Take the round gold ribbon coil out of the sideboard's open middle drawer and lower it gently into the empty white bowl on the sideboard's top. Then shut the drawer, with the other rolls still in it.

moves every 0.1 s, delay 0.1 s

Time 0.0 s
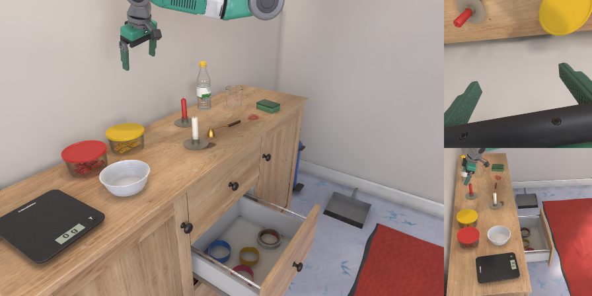C529 R431555501479591536446520418110e529509488

hold
R501501500500501500500
R503502499499503499495
R507503497497506497500
R510505495495510495494
R515508493493515494500
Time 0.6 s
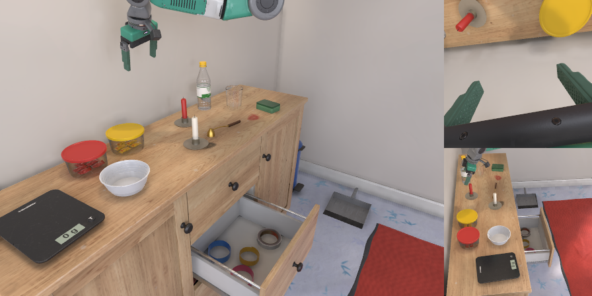C529 R433556500484593534442519421099e528508488

R518509491491519493493
R521510490490521493500
R521511489489523493494
R522512489488523494500
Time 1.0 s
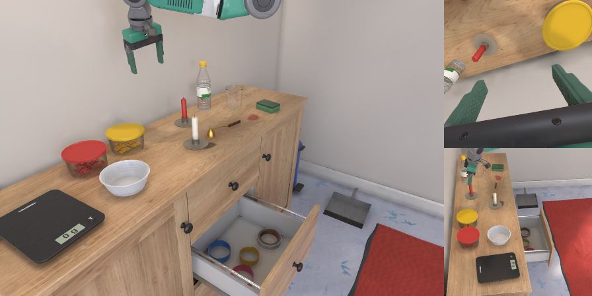C529 R440559496500597524424516437086e526508488

R520511488487523495494
R521511487486524496500
R519510487486524497493
R519510488486523498500
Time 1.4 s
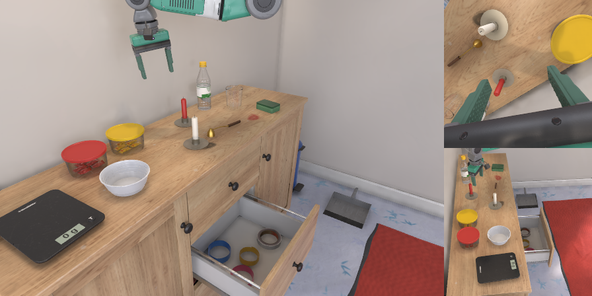C529 R449564491511599503407512464073e529509488

R519511488486523499494
R518511488487524500500
R517510488487524502494
R516509488487524503500
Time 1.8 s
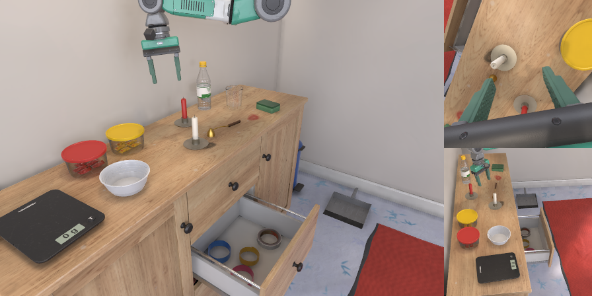C529 R456569486509598480400508496061e539511489

R517510488486524504493
R516510488487524505500
R516510489487524506494
R515509490488524507500
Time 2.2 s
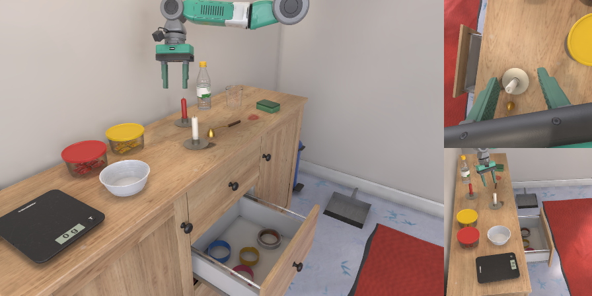C529 R463573481493592462404504529048e555512488

R514509491489524508493
R514509490489525509500
R515509491489525509495e546492487
R514509492491524510500
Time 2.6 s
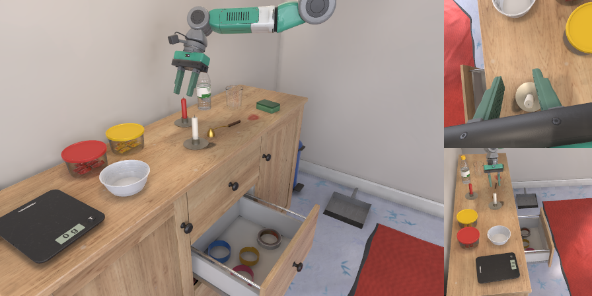C529 R469576477468583455420502560036e573510485

R512508493493522510500
R510506495494518509500
R507504496496513506500
R504503498498507503500
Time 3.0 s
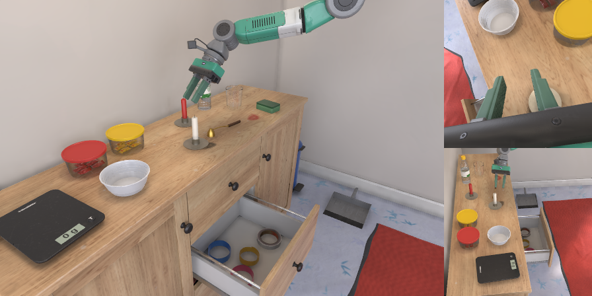C529 R474579474446573459441501581036e586506480

R501501499500502502497
hold
R500500500500500500500
hold
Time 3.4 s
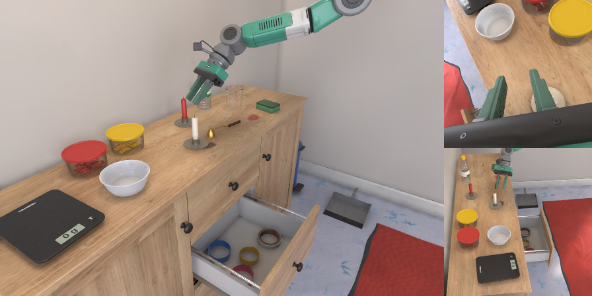C529 R474580474443572461444500583033e587506480

hold
hold
B500501499
B500507493
B500519483
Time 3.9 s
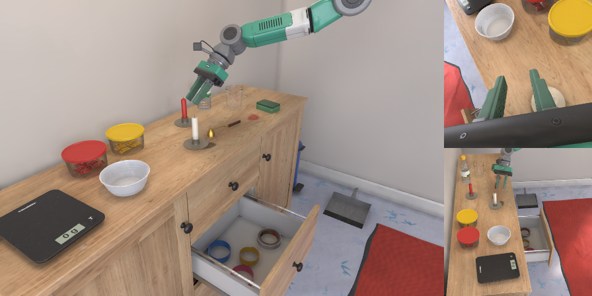C529 R475580474442572461445500583033e588506479

B499532471
B498544460
B497553452
B494559447
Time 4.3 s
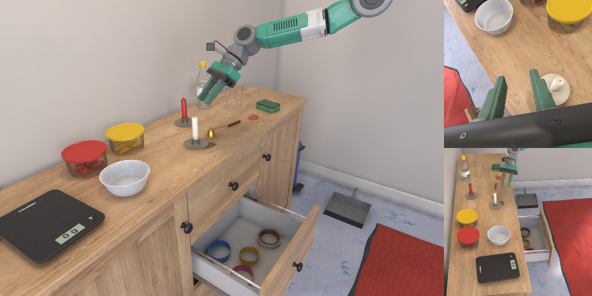C529 R488580473439572468454500589033e601506465

B491562444
B489562443
B487559445
B486552450
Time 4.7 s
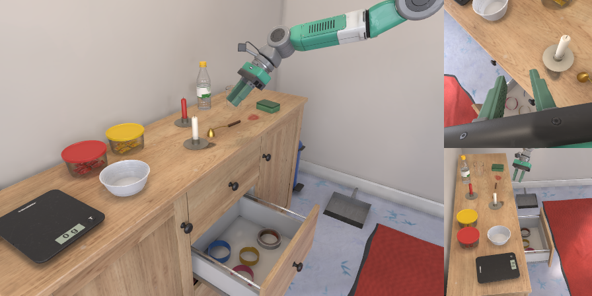C529 R511580470434572479470500595033e620506444

B486544457
B488534466
B491523477
B495511489
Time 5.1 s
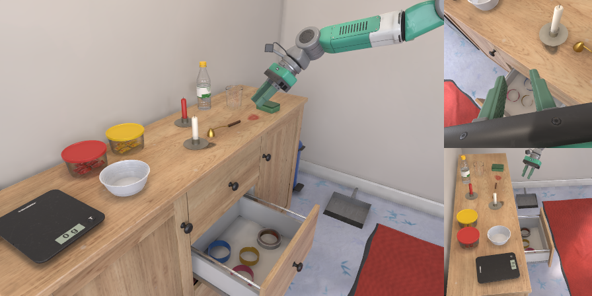C529 R526580469432572486480500598033e632506431

hold
hold
hold
hold
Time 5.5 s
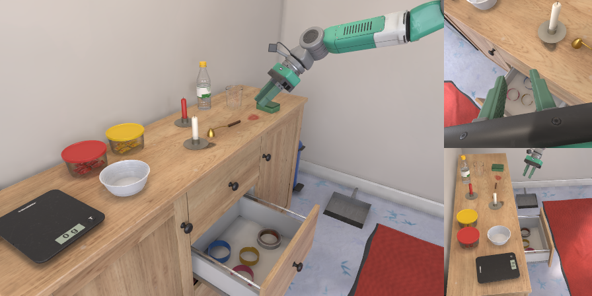C529 R526580469432572486481500598033e632506431

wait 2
R500502500
R500505500e500505500
R500509500e500510500
R500512500e500514499
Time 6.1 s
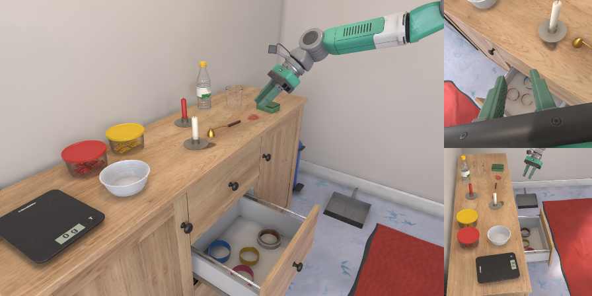C529 R527582469432572486481500598033e632508431

R500515500e500516500
R500519500e500519500
R500522500e500521500
R500524500e500522501
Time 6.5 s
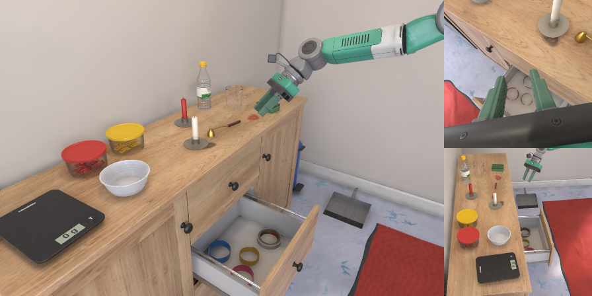C529 R527589469432572486481500598033e632516431

R500527500e499523502
R500525500e499522501
R500522500e500521500
R500520500e500521500
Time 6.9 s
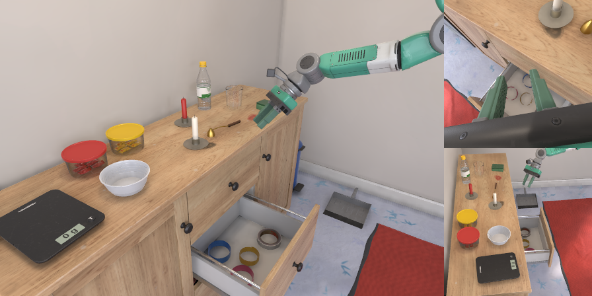C529 R526600469432572486481500598033e632525431

R500521500e500521500
R500521500e500521500
R500522500e500521500
R500521500e500521500
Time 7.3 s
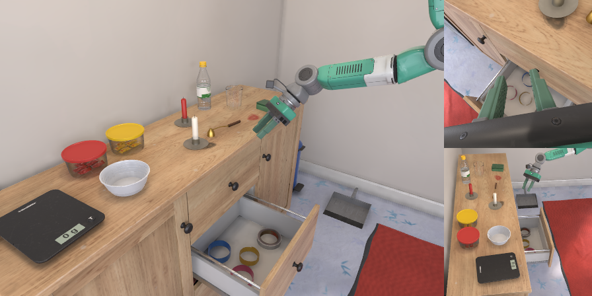C529 R527609469432572486481500598033e632534431

R500520500e500521499
R500521500e500522500
R500521500e500522500
R500522500e500522500
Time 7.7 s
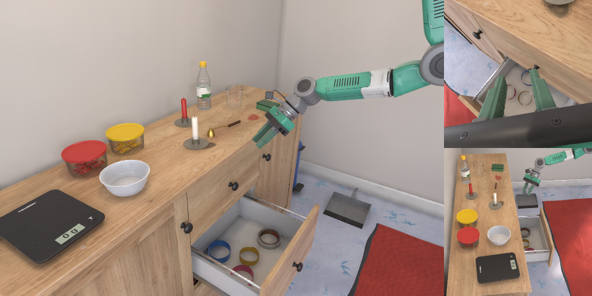C529 R526617469432572486481500598033e632542431

R500522500e500522500
R500521500e500522500
R500522500e500521500
R500523500e500521500
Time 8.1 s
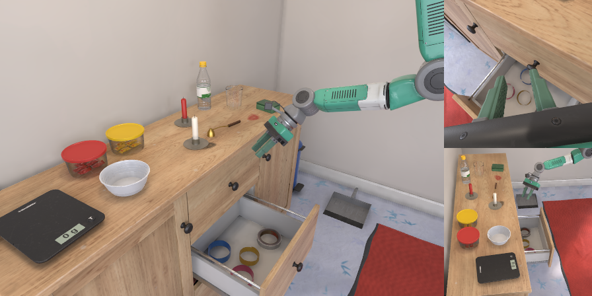C529 R526627469432572486481500598033e632551431

R500522500e500521500
R500520500e500521500
R500520500e501521500
R500520500e501522500
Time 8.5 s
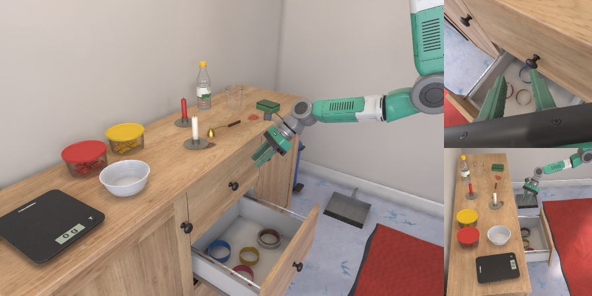C529 R526635469432572486481500598033e632560431

R500522500e500522500
R500522500e500522500
R500521500e500521499
R500521500e500521500
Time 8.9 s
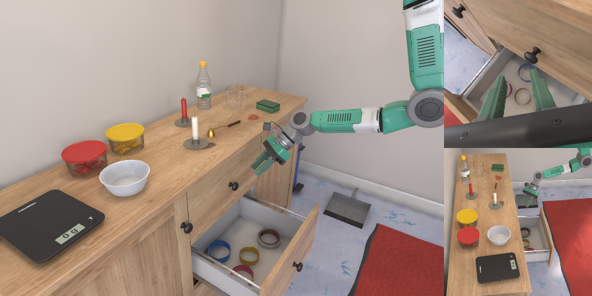C529 R526644469432572486481500598033e632569431

R500521500e500521500
R500522500e500522500
R500521500e500522500
R500521500e500522500
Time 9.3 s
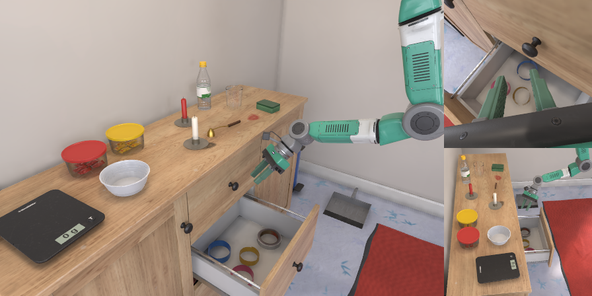C529 R526653469432572486481500598033e632578431

R500522500e500522500
R500522500e500522500
R500522500e500522500
R500522500e500522500
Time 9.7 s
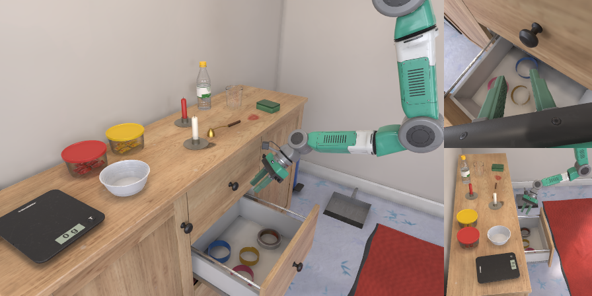C529 R526662469432572486481500598033e632588431

R500523500e500522500
R500521500e500522500
R500521500e500522500
R500521500e500521499
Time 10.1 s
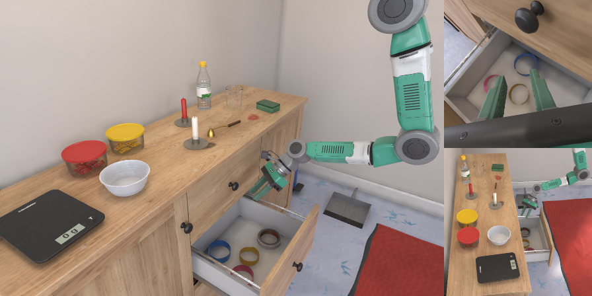C529 R526671469432572486481500598033e632597431

R501520500e500521499
R500516500e502521499
R500512500e501516499
R500508500e500510499
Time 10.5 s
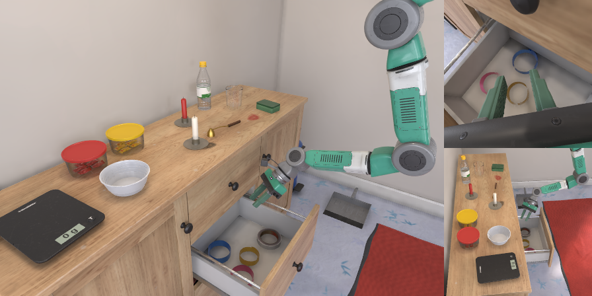C529 R527678469432572486481500598033e632605431

R500505500e500505500
hold
hold
hold
R500502500
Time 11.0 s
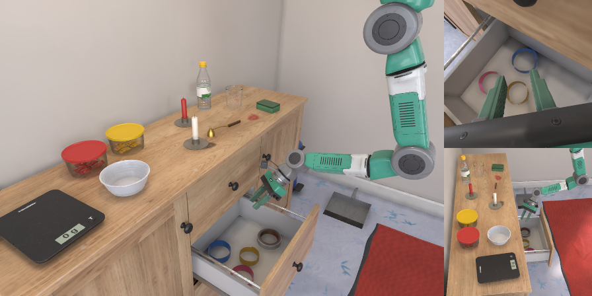C529 R527680469432572486481500598033e633606431

R500507500e500507500
R500516500e500516500
R500523500e499522500
R500525500e499523501
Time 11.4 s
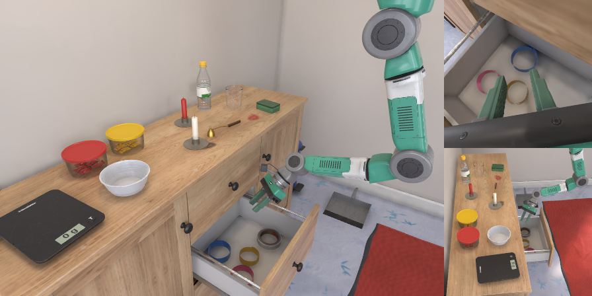C529 R527686469432572486481500598033e632611431

R500524500e499522501
R500519500e501521500
R500510500e501514499
hold
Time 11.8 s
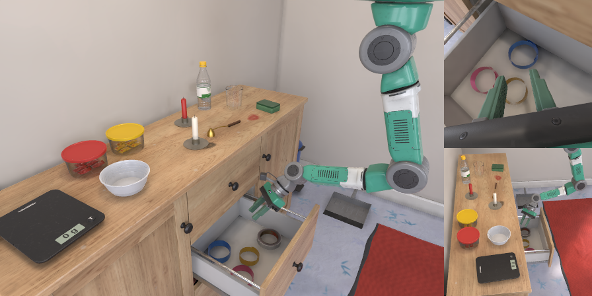C529 R527693469432572486481500598033e633620431

hold
hold
hold
R500505500500500499500
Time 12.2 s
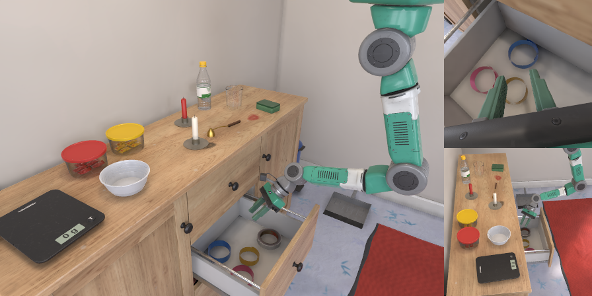C529 R527693469432572486481500598033e632620431

R500510500
R500519501501500497500
R501528501501500496500
R500537500501500496500
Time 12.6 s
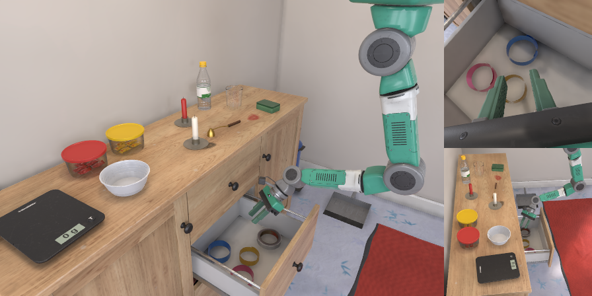C529 R527701469435575487481500598033e630621433

R500543500501500497500
R501543500501500497500
R502539500500500497500
R502533500501500496500e483505508
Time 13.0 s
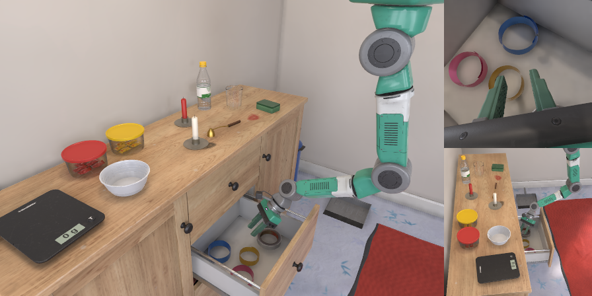C529 R527718469438577487480500598033e623623439

R501525500501500496500e485503505
R501517500
R501511500500500498500
hold
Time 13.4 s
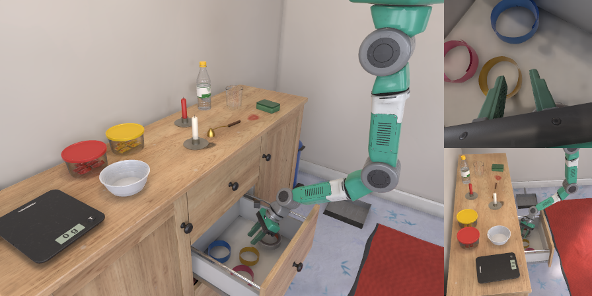C529 R527726470441580488480500598033e619625441

hold
hold
hold
hold
R498504499
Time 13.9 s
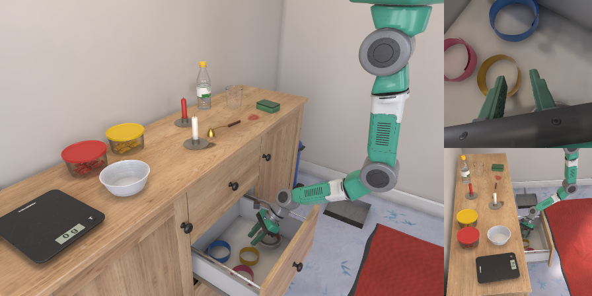C529 R527726469441580488480501598033e618625441

R496509498
R493514498
R490517498
R490516498
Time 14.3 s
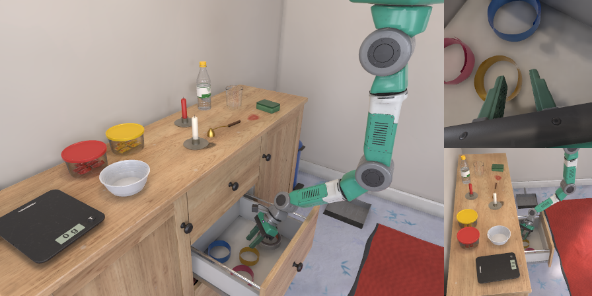C529 R524732469441580488480501598033e614625444

R492513498
R496509498
R498506499
hold
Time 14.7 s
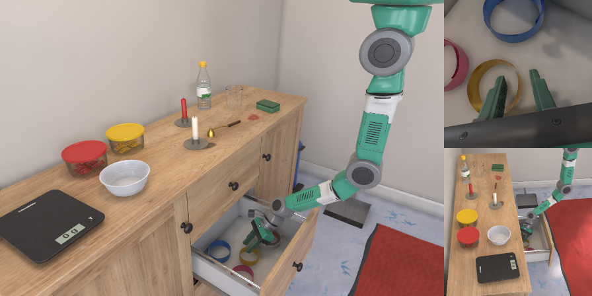C529 R522736468441580488480501598033e609626447

hold
hold
R500501500500500500467
hold
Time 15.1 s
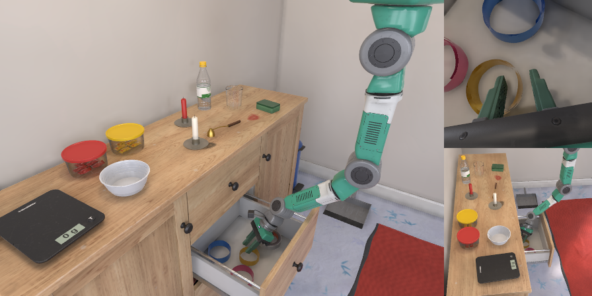C529 R522736468441580488480501598023e609626447

R500500500
hold
hold
hold
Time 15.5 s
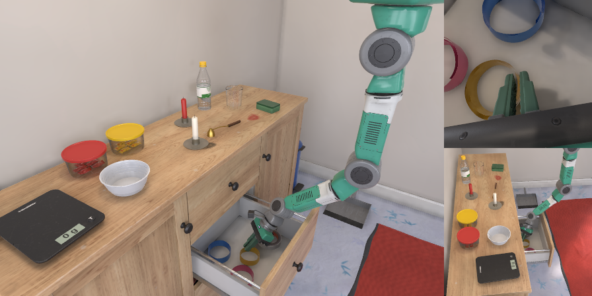C529 R522736468441580488480501598008e609626447

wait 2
R500494500
R500487500
R502476499500500501500
R503465500
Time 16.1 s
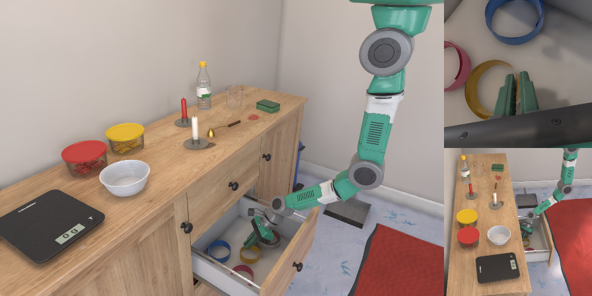C529 R522731468441580488480500598008e613625444

R503454499500500502500
R502447498e528493477
R501445496499500502500e525492478
R500444495499500502500e522492481
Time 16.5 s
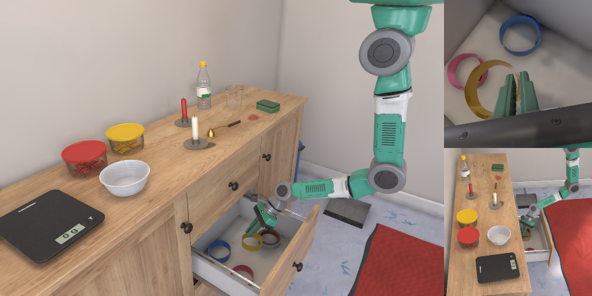C529 R523710467439579488481500598008e625623435

R499444494499500503500e520492485
R498444493e517492487
R496444491499499502500e514493488
R495445490499499502500e510494490
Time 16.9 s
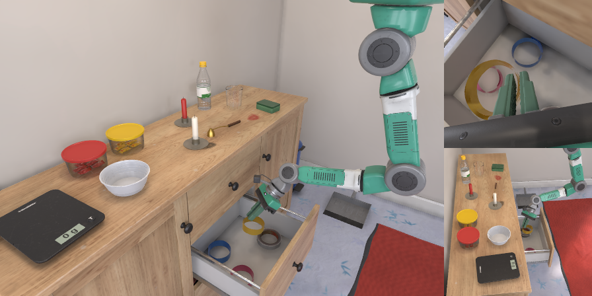C529 R523687464437577487481500598008e632619429

R493445489e508495492
R492445488500500502500e506496494
R490445486500500503500e502498496
R489446485e499501498
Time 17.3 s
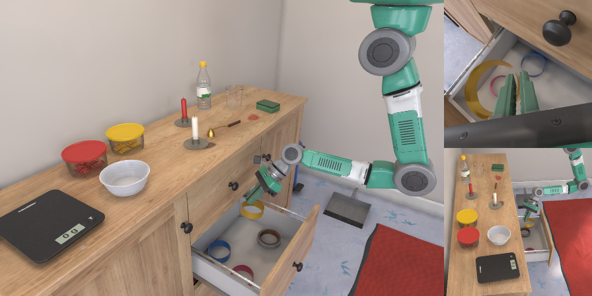C529 R520664460435575487481500598008e635618426

R486448485499499502500e493503502
R484448485e488505506
R481449484499499502500e483508510
R479449483e477511514
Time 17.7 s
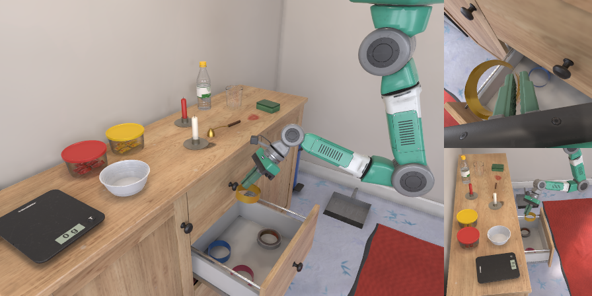C529 R514642454434574487480500598008e630620428

R476452483
R473453483
R469457483
R467459483
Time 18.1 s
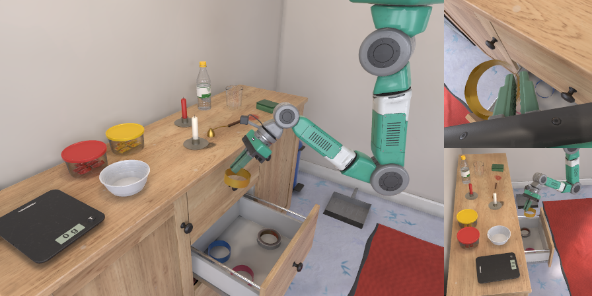C529 R503623447433573486480500598008e615625439

R463461483
R459465484500501500500
R456470486
R453474487500501499500
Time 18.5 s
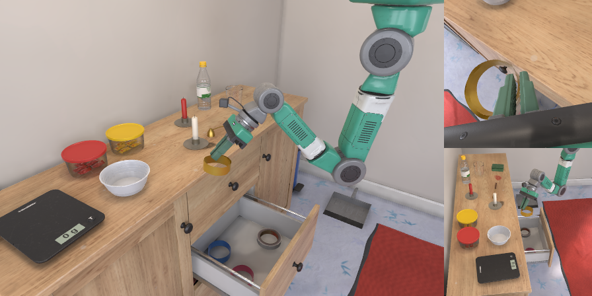C529 R487608440434574488481500598008e588624454

R451479488500500498500
R448483490500501498500e441475523
R446488492499501498500
R447493494500501498500
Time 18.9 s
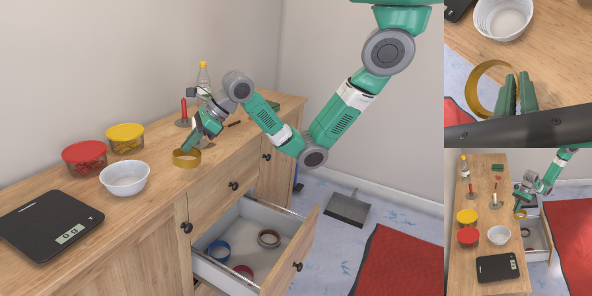C529 R465601436436576489483500599008e564614464

R448498495500501497500
R451501496500501497500
R458503498500501497500
R468504499500501498500
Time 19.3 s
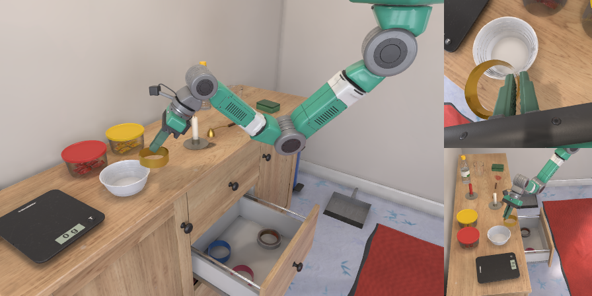C529 R445601434440579491485500599008e548603465

R478505500500501499500
R487504501
R494503501
hold
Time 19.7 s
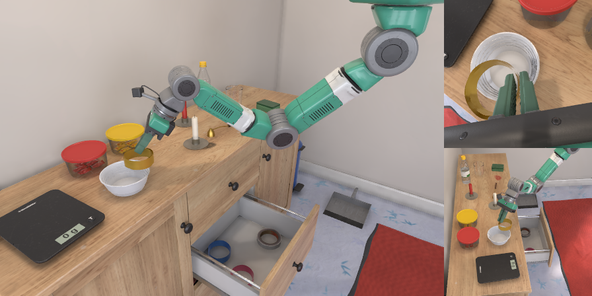C529 R439602434441580491486500599008e543599464

hold
hold
R496503500
R490507499
R482513498
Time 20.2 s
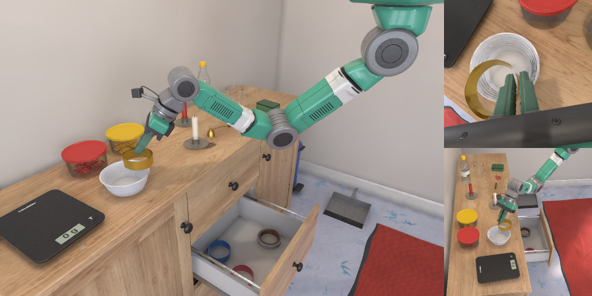C529 R438603434441580491486500599008e543599464

R478517498
R481521499
R486523500e498498500
R492522500
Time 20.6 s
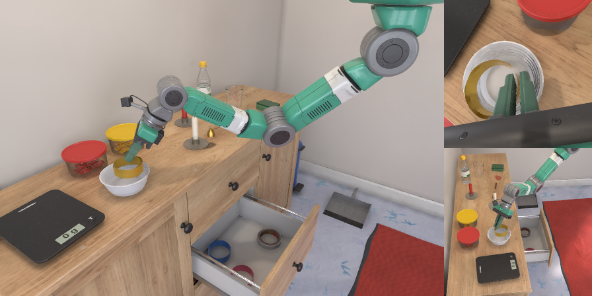C529 R429610434441580491485500599008e540597463

R496519500
R498517499
R499513499
R499509500
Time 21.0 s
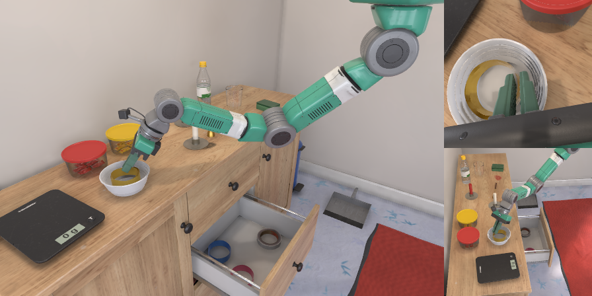C529 R428618433441580491486500599008e541598462

R500506500
hold
R500500499500500500510
R500500499500500500505
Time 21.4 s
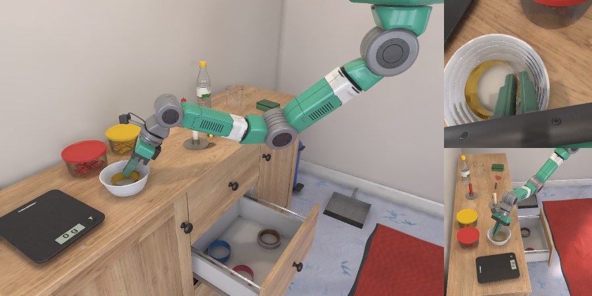C529 R428620433440580491486500599008e542598462

R500500499
hold
hold
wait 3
R500494500
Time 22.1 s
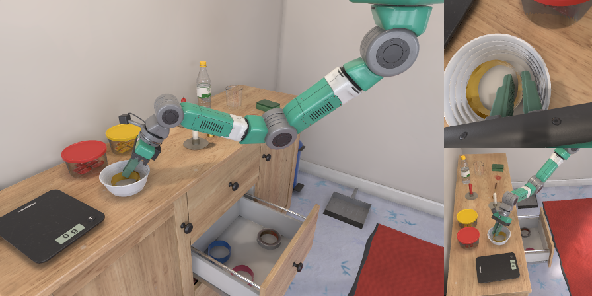C529 R428620433440580491486500599013e542598462

R500487500
R501479500500502500500
R503474500500504501500
R508476500500506502500
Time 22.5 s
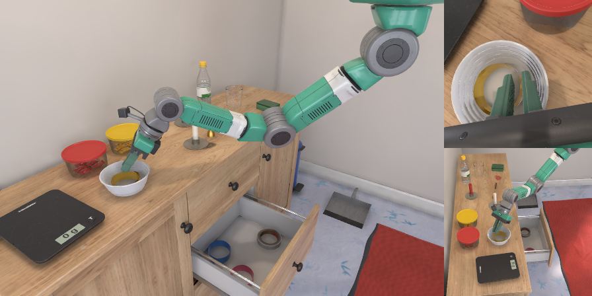C529 R428612433440579493488500599013e540597462

R515482500500508503500
R526488499500510504500
R536492498500511504500
R545499497500511503500
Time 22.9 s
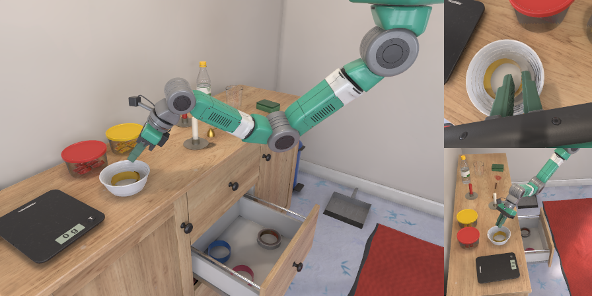C529 R438606433435576501501500600013e547603461

R551505496500511503500e536529495
R555512495500510503500
R555516495501509502500
R554520495501509501500
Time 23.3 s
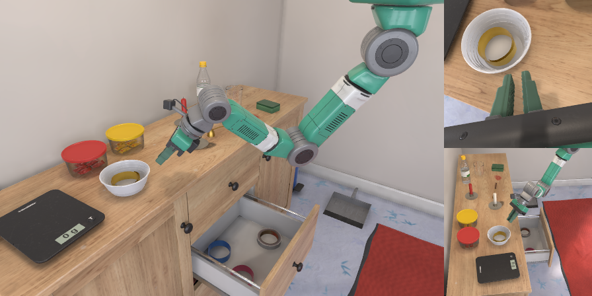C529 R460609431432573510515501599013e563615457

R552522495501508501500
R552524496501507501500
R552526496501506501500
R551527496501506501500
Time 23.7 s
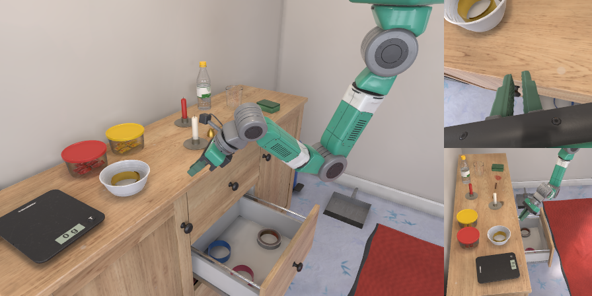C529 R481619429432572517525501597013e586624450

R550528496501506500500
R550530496501506500500
R548531496501506501500
R548532497500505501500e572489481
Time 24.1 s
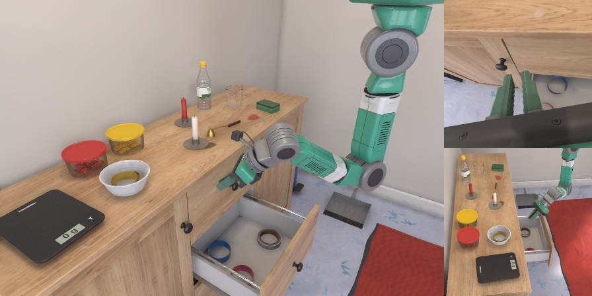C529 R502631427433571523533500594013e614625442

R547532497501505501500e569484484
R547534497501505501500e563481489
R545534498501505501500e557479495
R545536499501504501500
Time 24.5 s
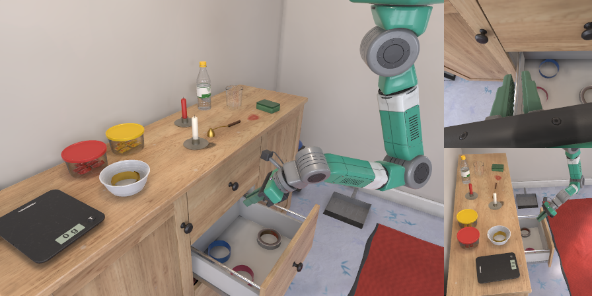C529 R521644426434570528539500592013e641618437

R543536499501504502500
R542537499501504502500
R542538500501505502500
R541539500501504502500
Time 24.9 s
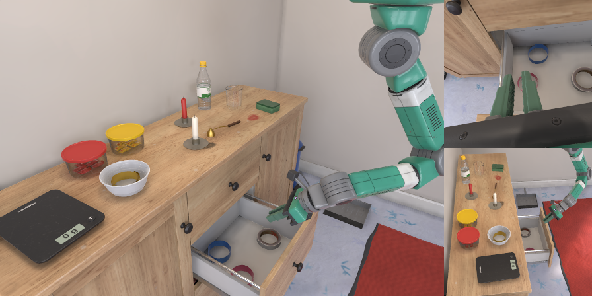C529 R539660426434568533545500589013e657608437

R539540501501504502500
R538541502501504502500
R536543502501504502500
R534545504502505502500
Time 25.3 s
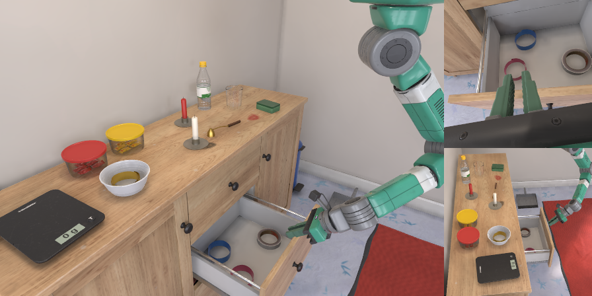C529 R555677426434565538550500587013e664603439

R531546505502505503500
R525546507503505504500
R518544509503504505500
R508538510503504505500
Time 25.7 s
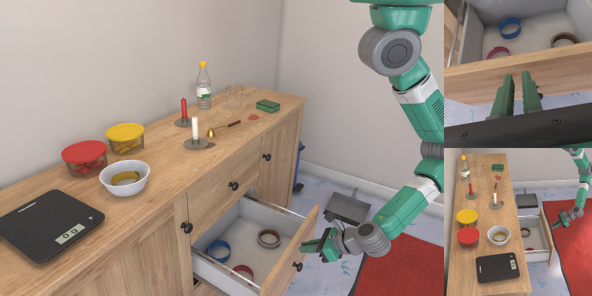C529 R565696429433559545555500583013e660607441

R501530511503504505500
R497520508502503503500
R496511505501501502500
hold
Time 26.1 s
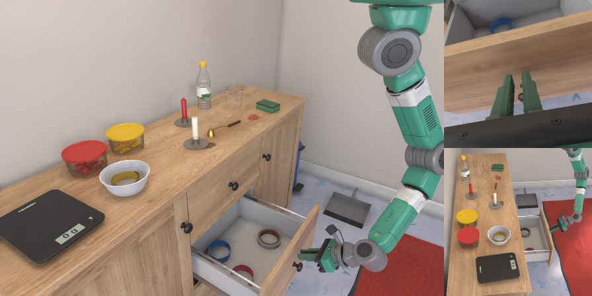C529 R565705432431553549558500581013e652612442

R500501501
hold
hold
R497500502
R494500504e499501496
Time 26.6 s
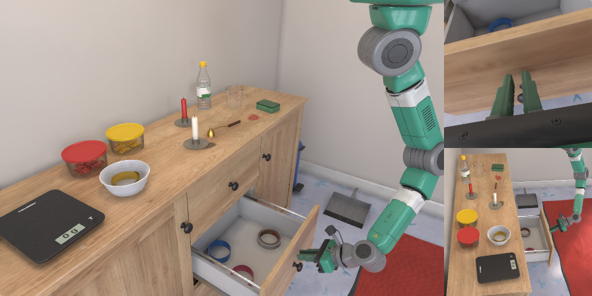C529 R565705433431553549558500581013e652612442

R490500507
R488500508
R484500512
R475500518
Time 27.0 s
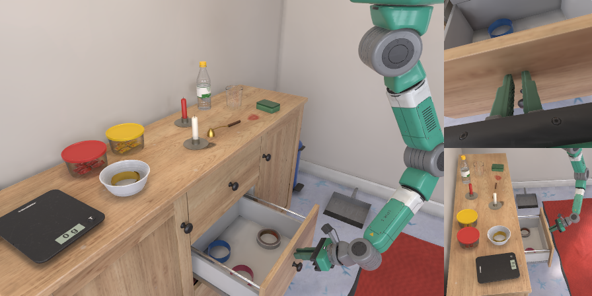C529 R562706435431554549558500581013e651613442

R466500524
R462500527
R459500529
R458499530e481510499
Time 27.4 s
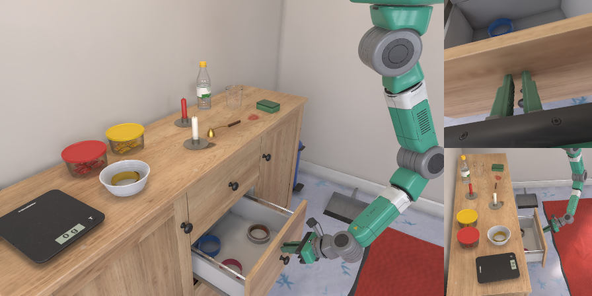C529 R549706444431554549558500581013e646616443

R457499531e480509498
R457499531e478510500
R457499531
R457498531
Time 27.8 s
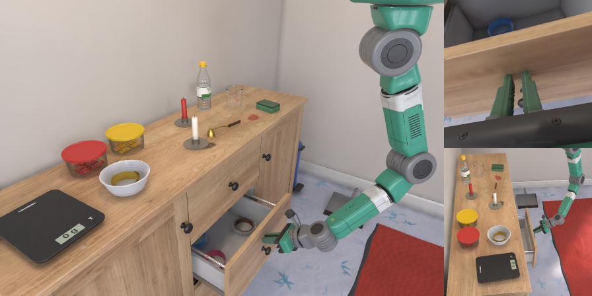C529 R533706455432554549558500581013e638620443

R457498531
R458498531
R460498529
R463498527
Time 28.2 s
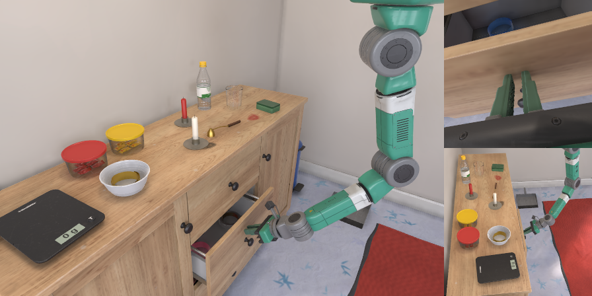C529 R518706466431554549558501581013e627623445

R469498522
R474498519
R480498515
R484498512
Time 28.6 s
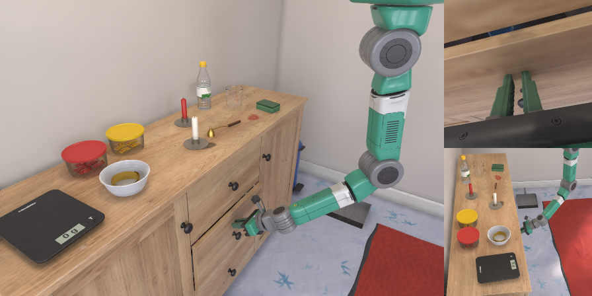C529 R509706473431554549558501581012e620625447

R486498511
R487498510
R488499509
R488499509
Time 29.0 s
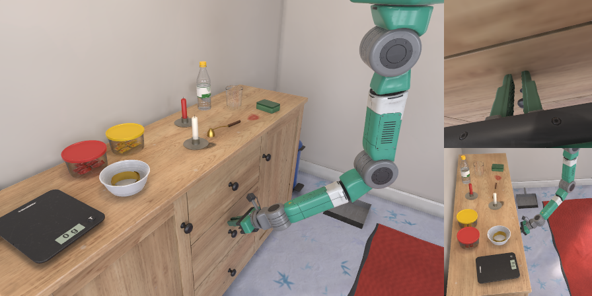C529 R506706475432554549558500581013e617625447

hold
hold
R491497507
R495494504
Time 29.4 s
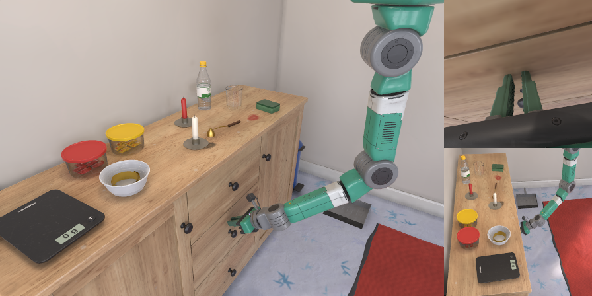C529 R506706475432554549558500581013e617625447

R504489498
R514484490501500501520
R527483480e533493490
R536482474500500500540
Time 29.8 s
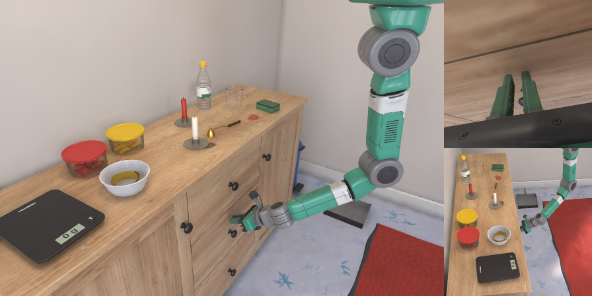C529 R511701471431553549558500581032e625624445

R535480475500500500540
R531481479501501500540
R525484482501501500529
R520489485500500500518
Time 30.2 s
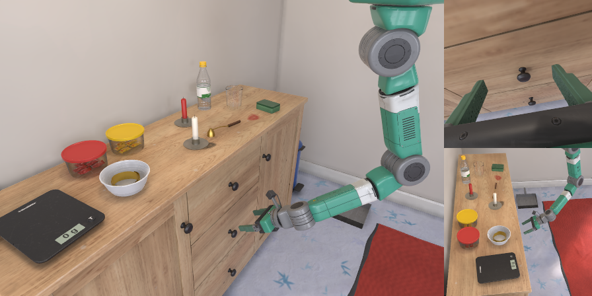C529 R524693462432554550559500581101e639619442

R513492490
R508495494
R504498497
hold
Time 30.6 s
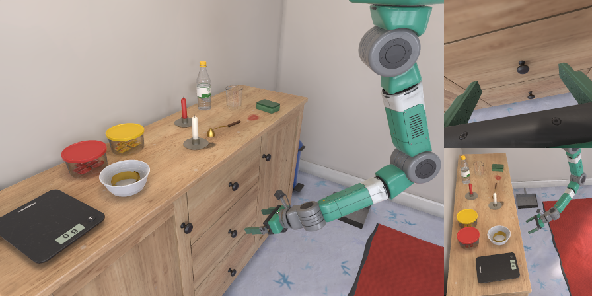C529 R528691459432554549559500581110e643617442

hold
hold
hold
hold
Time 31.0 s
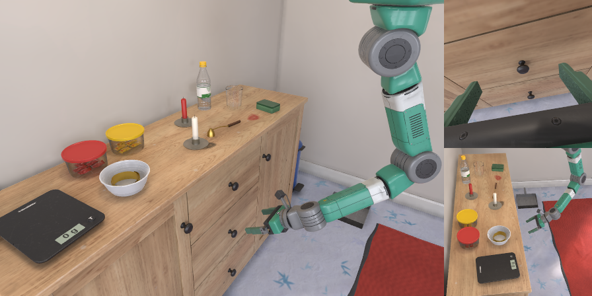C529 R528691459432554549559500581110e643617442

hold
hold
hold
hold
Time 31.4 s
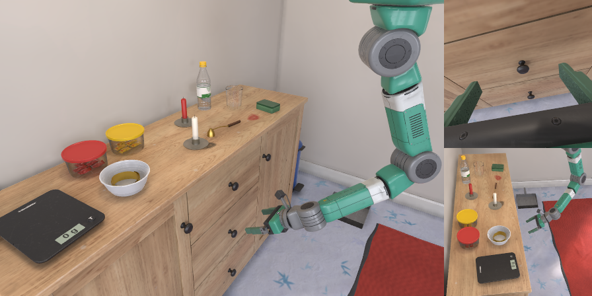C529 R528691459432554549559500581110e643617442

done
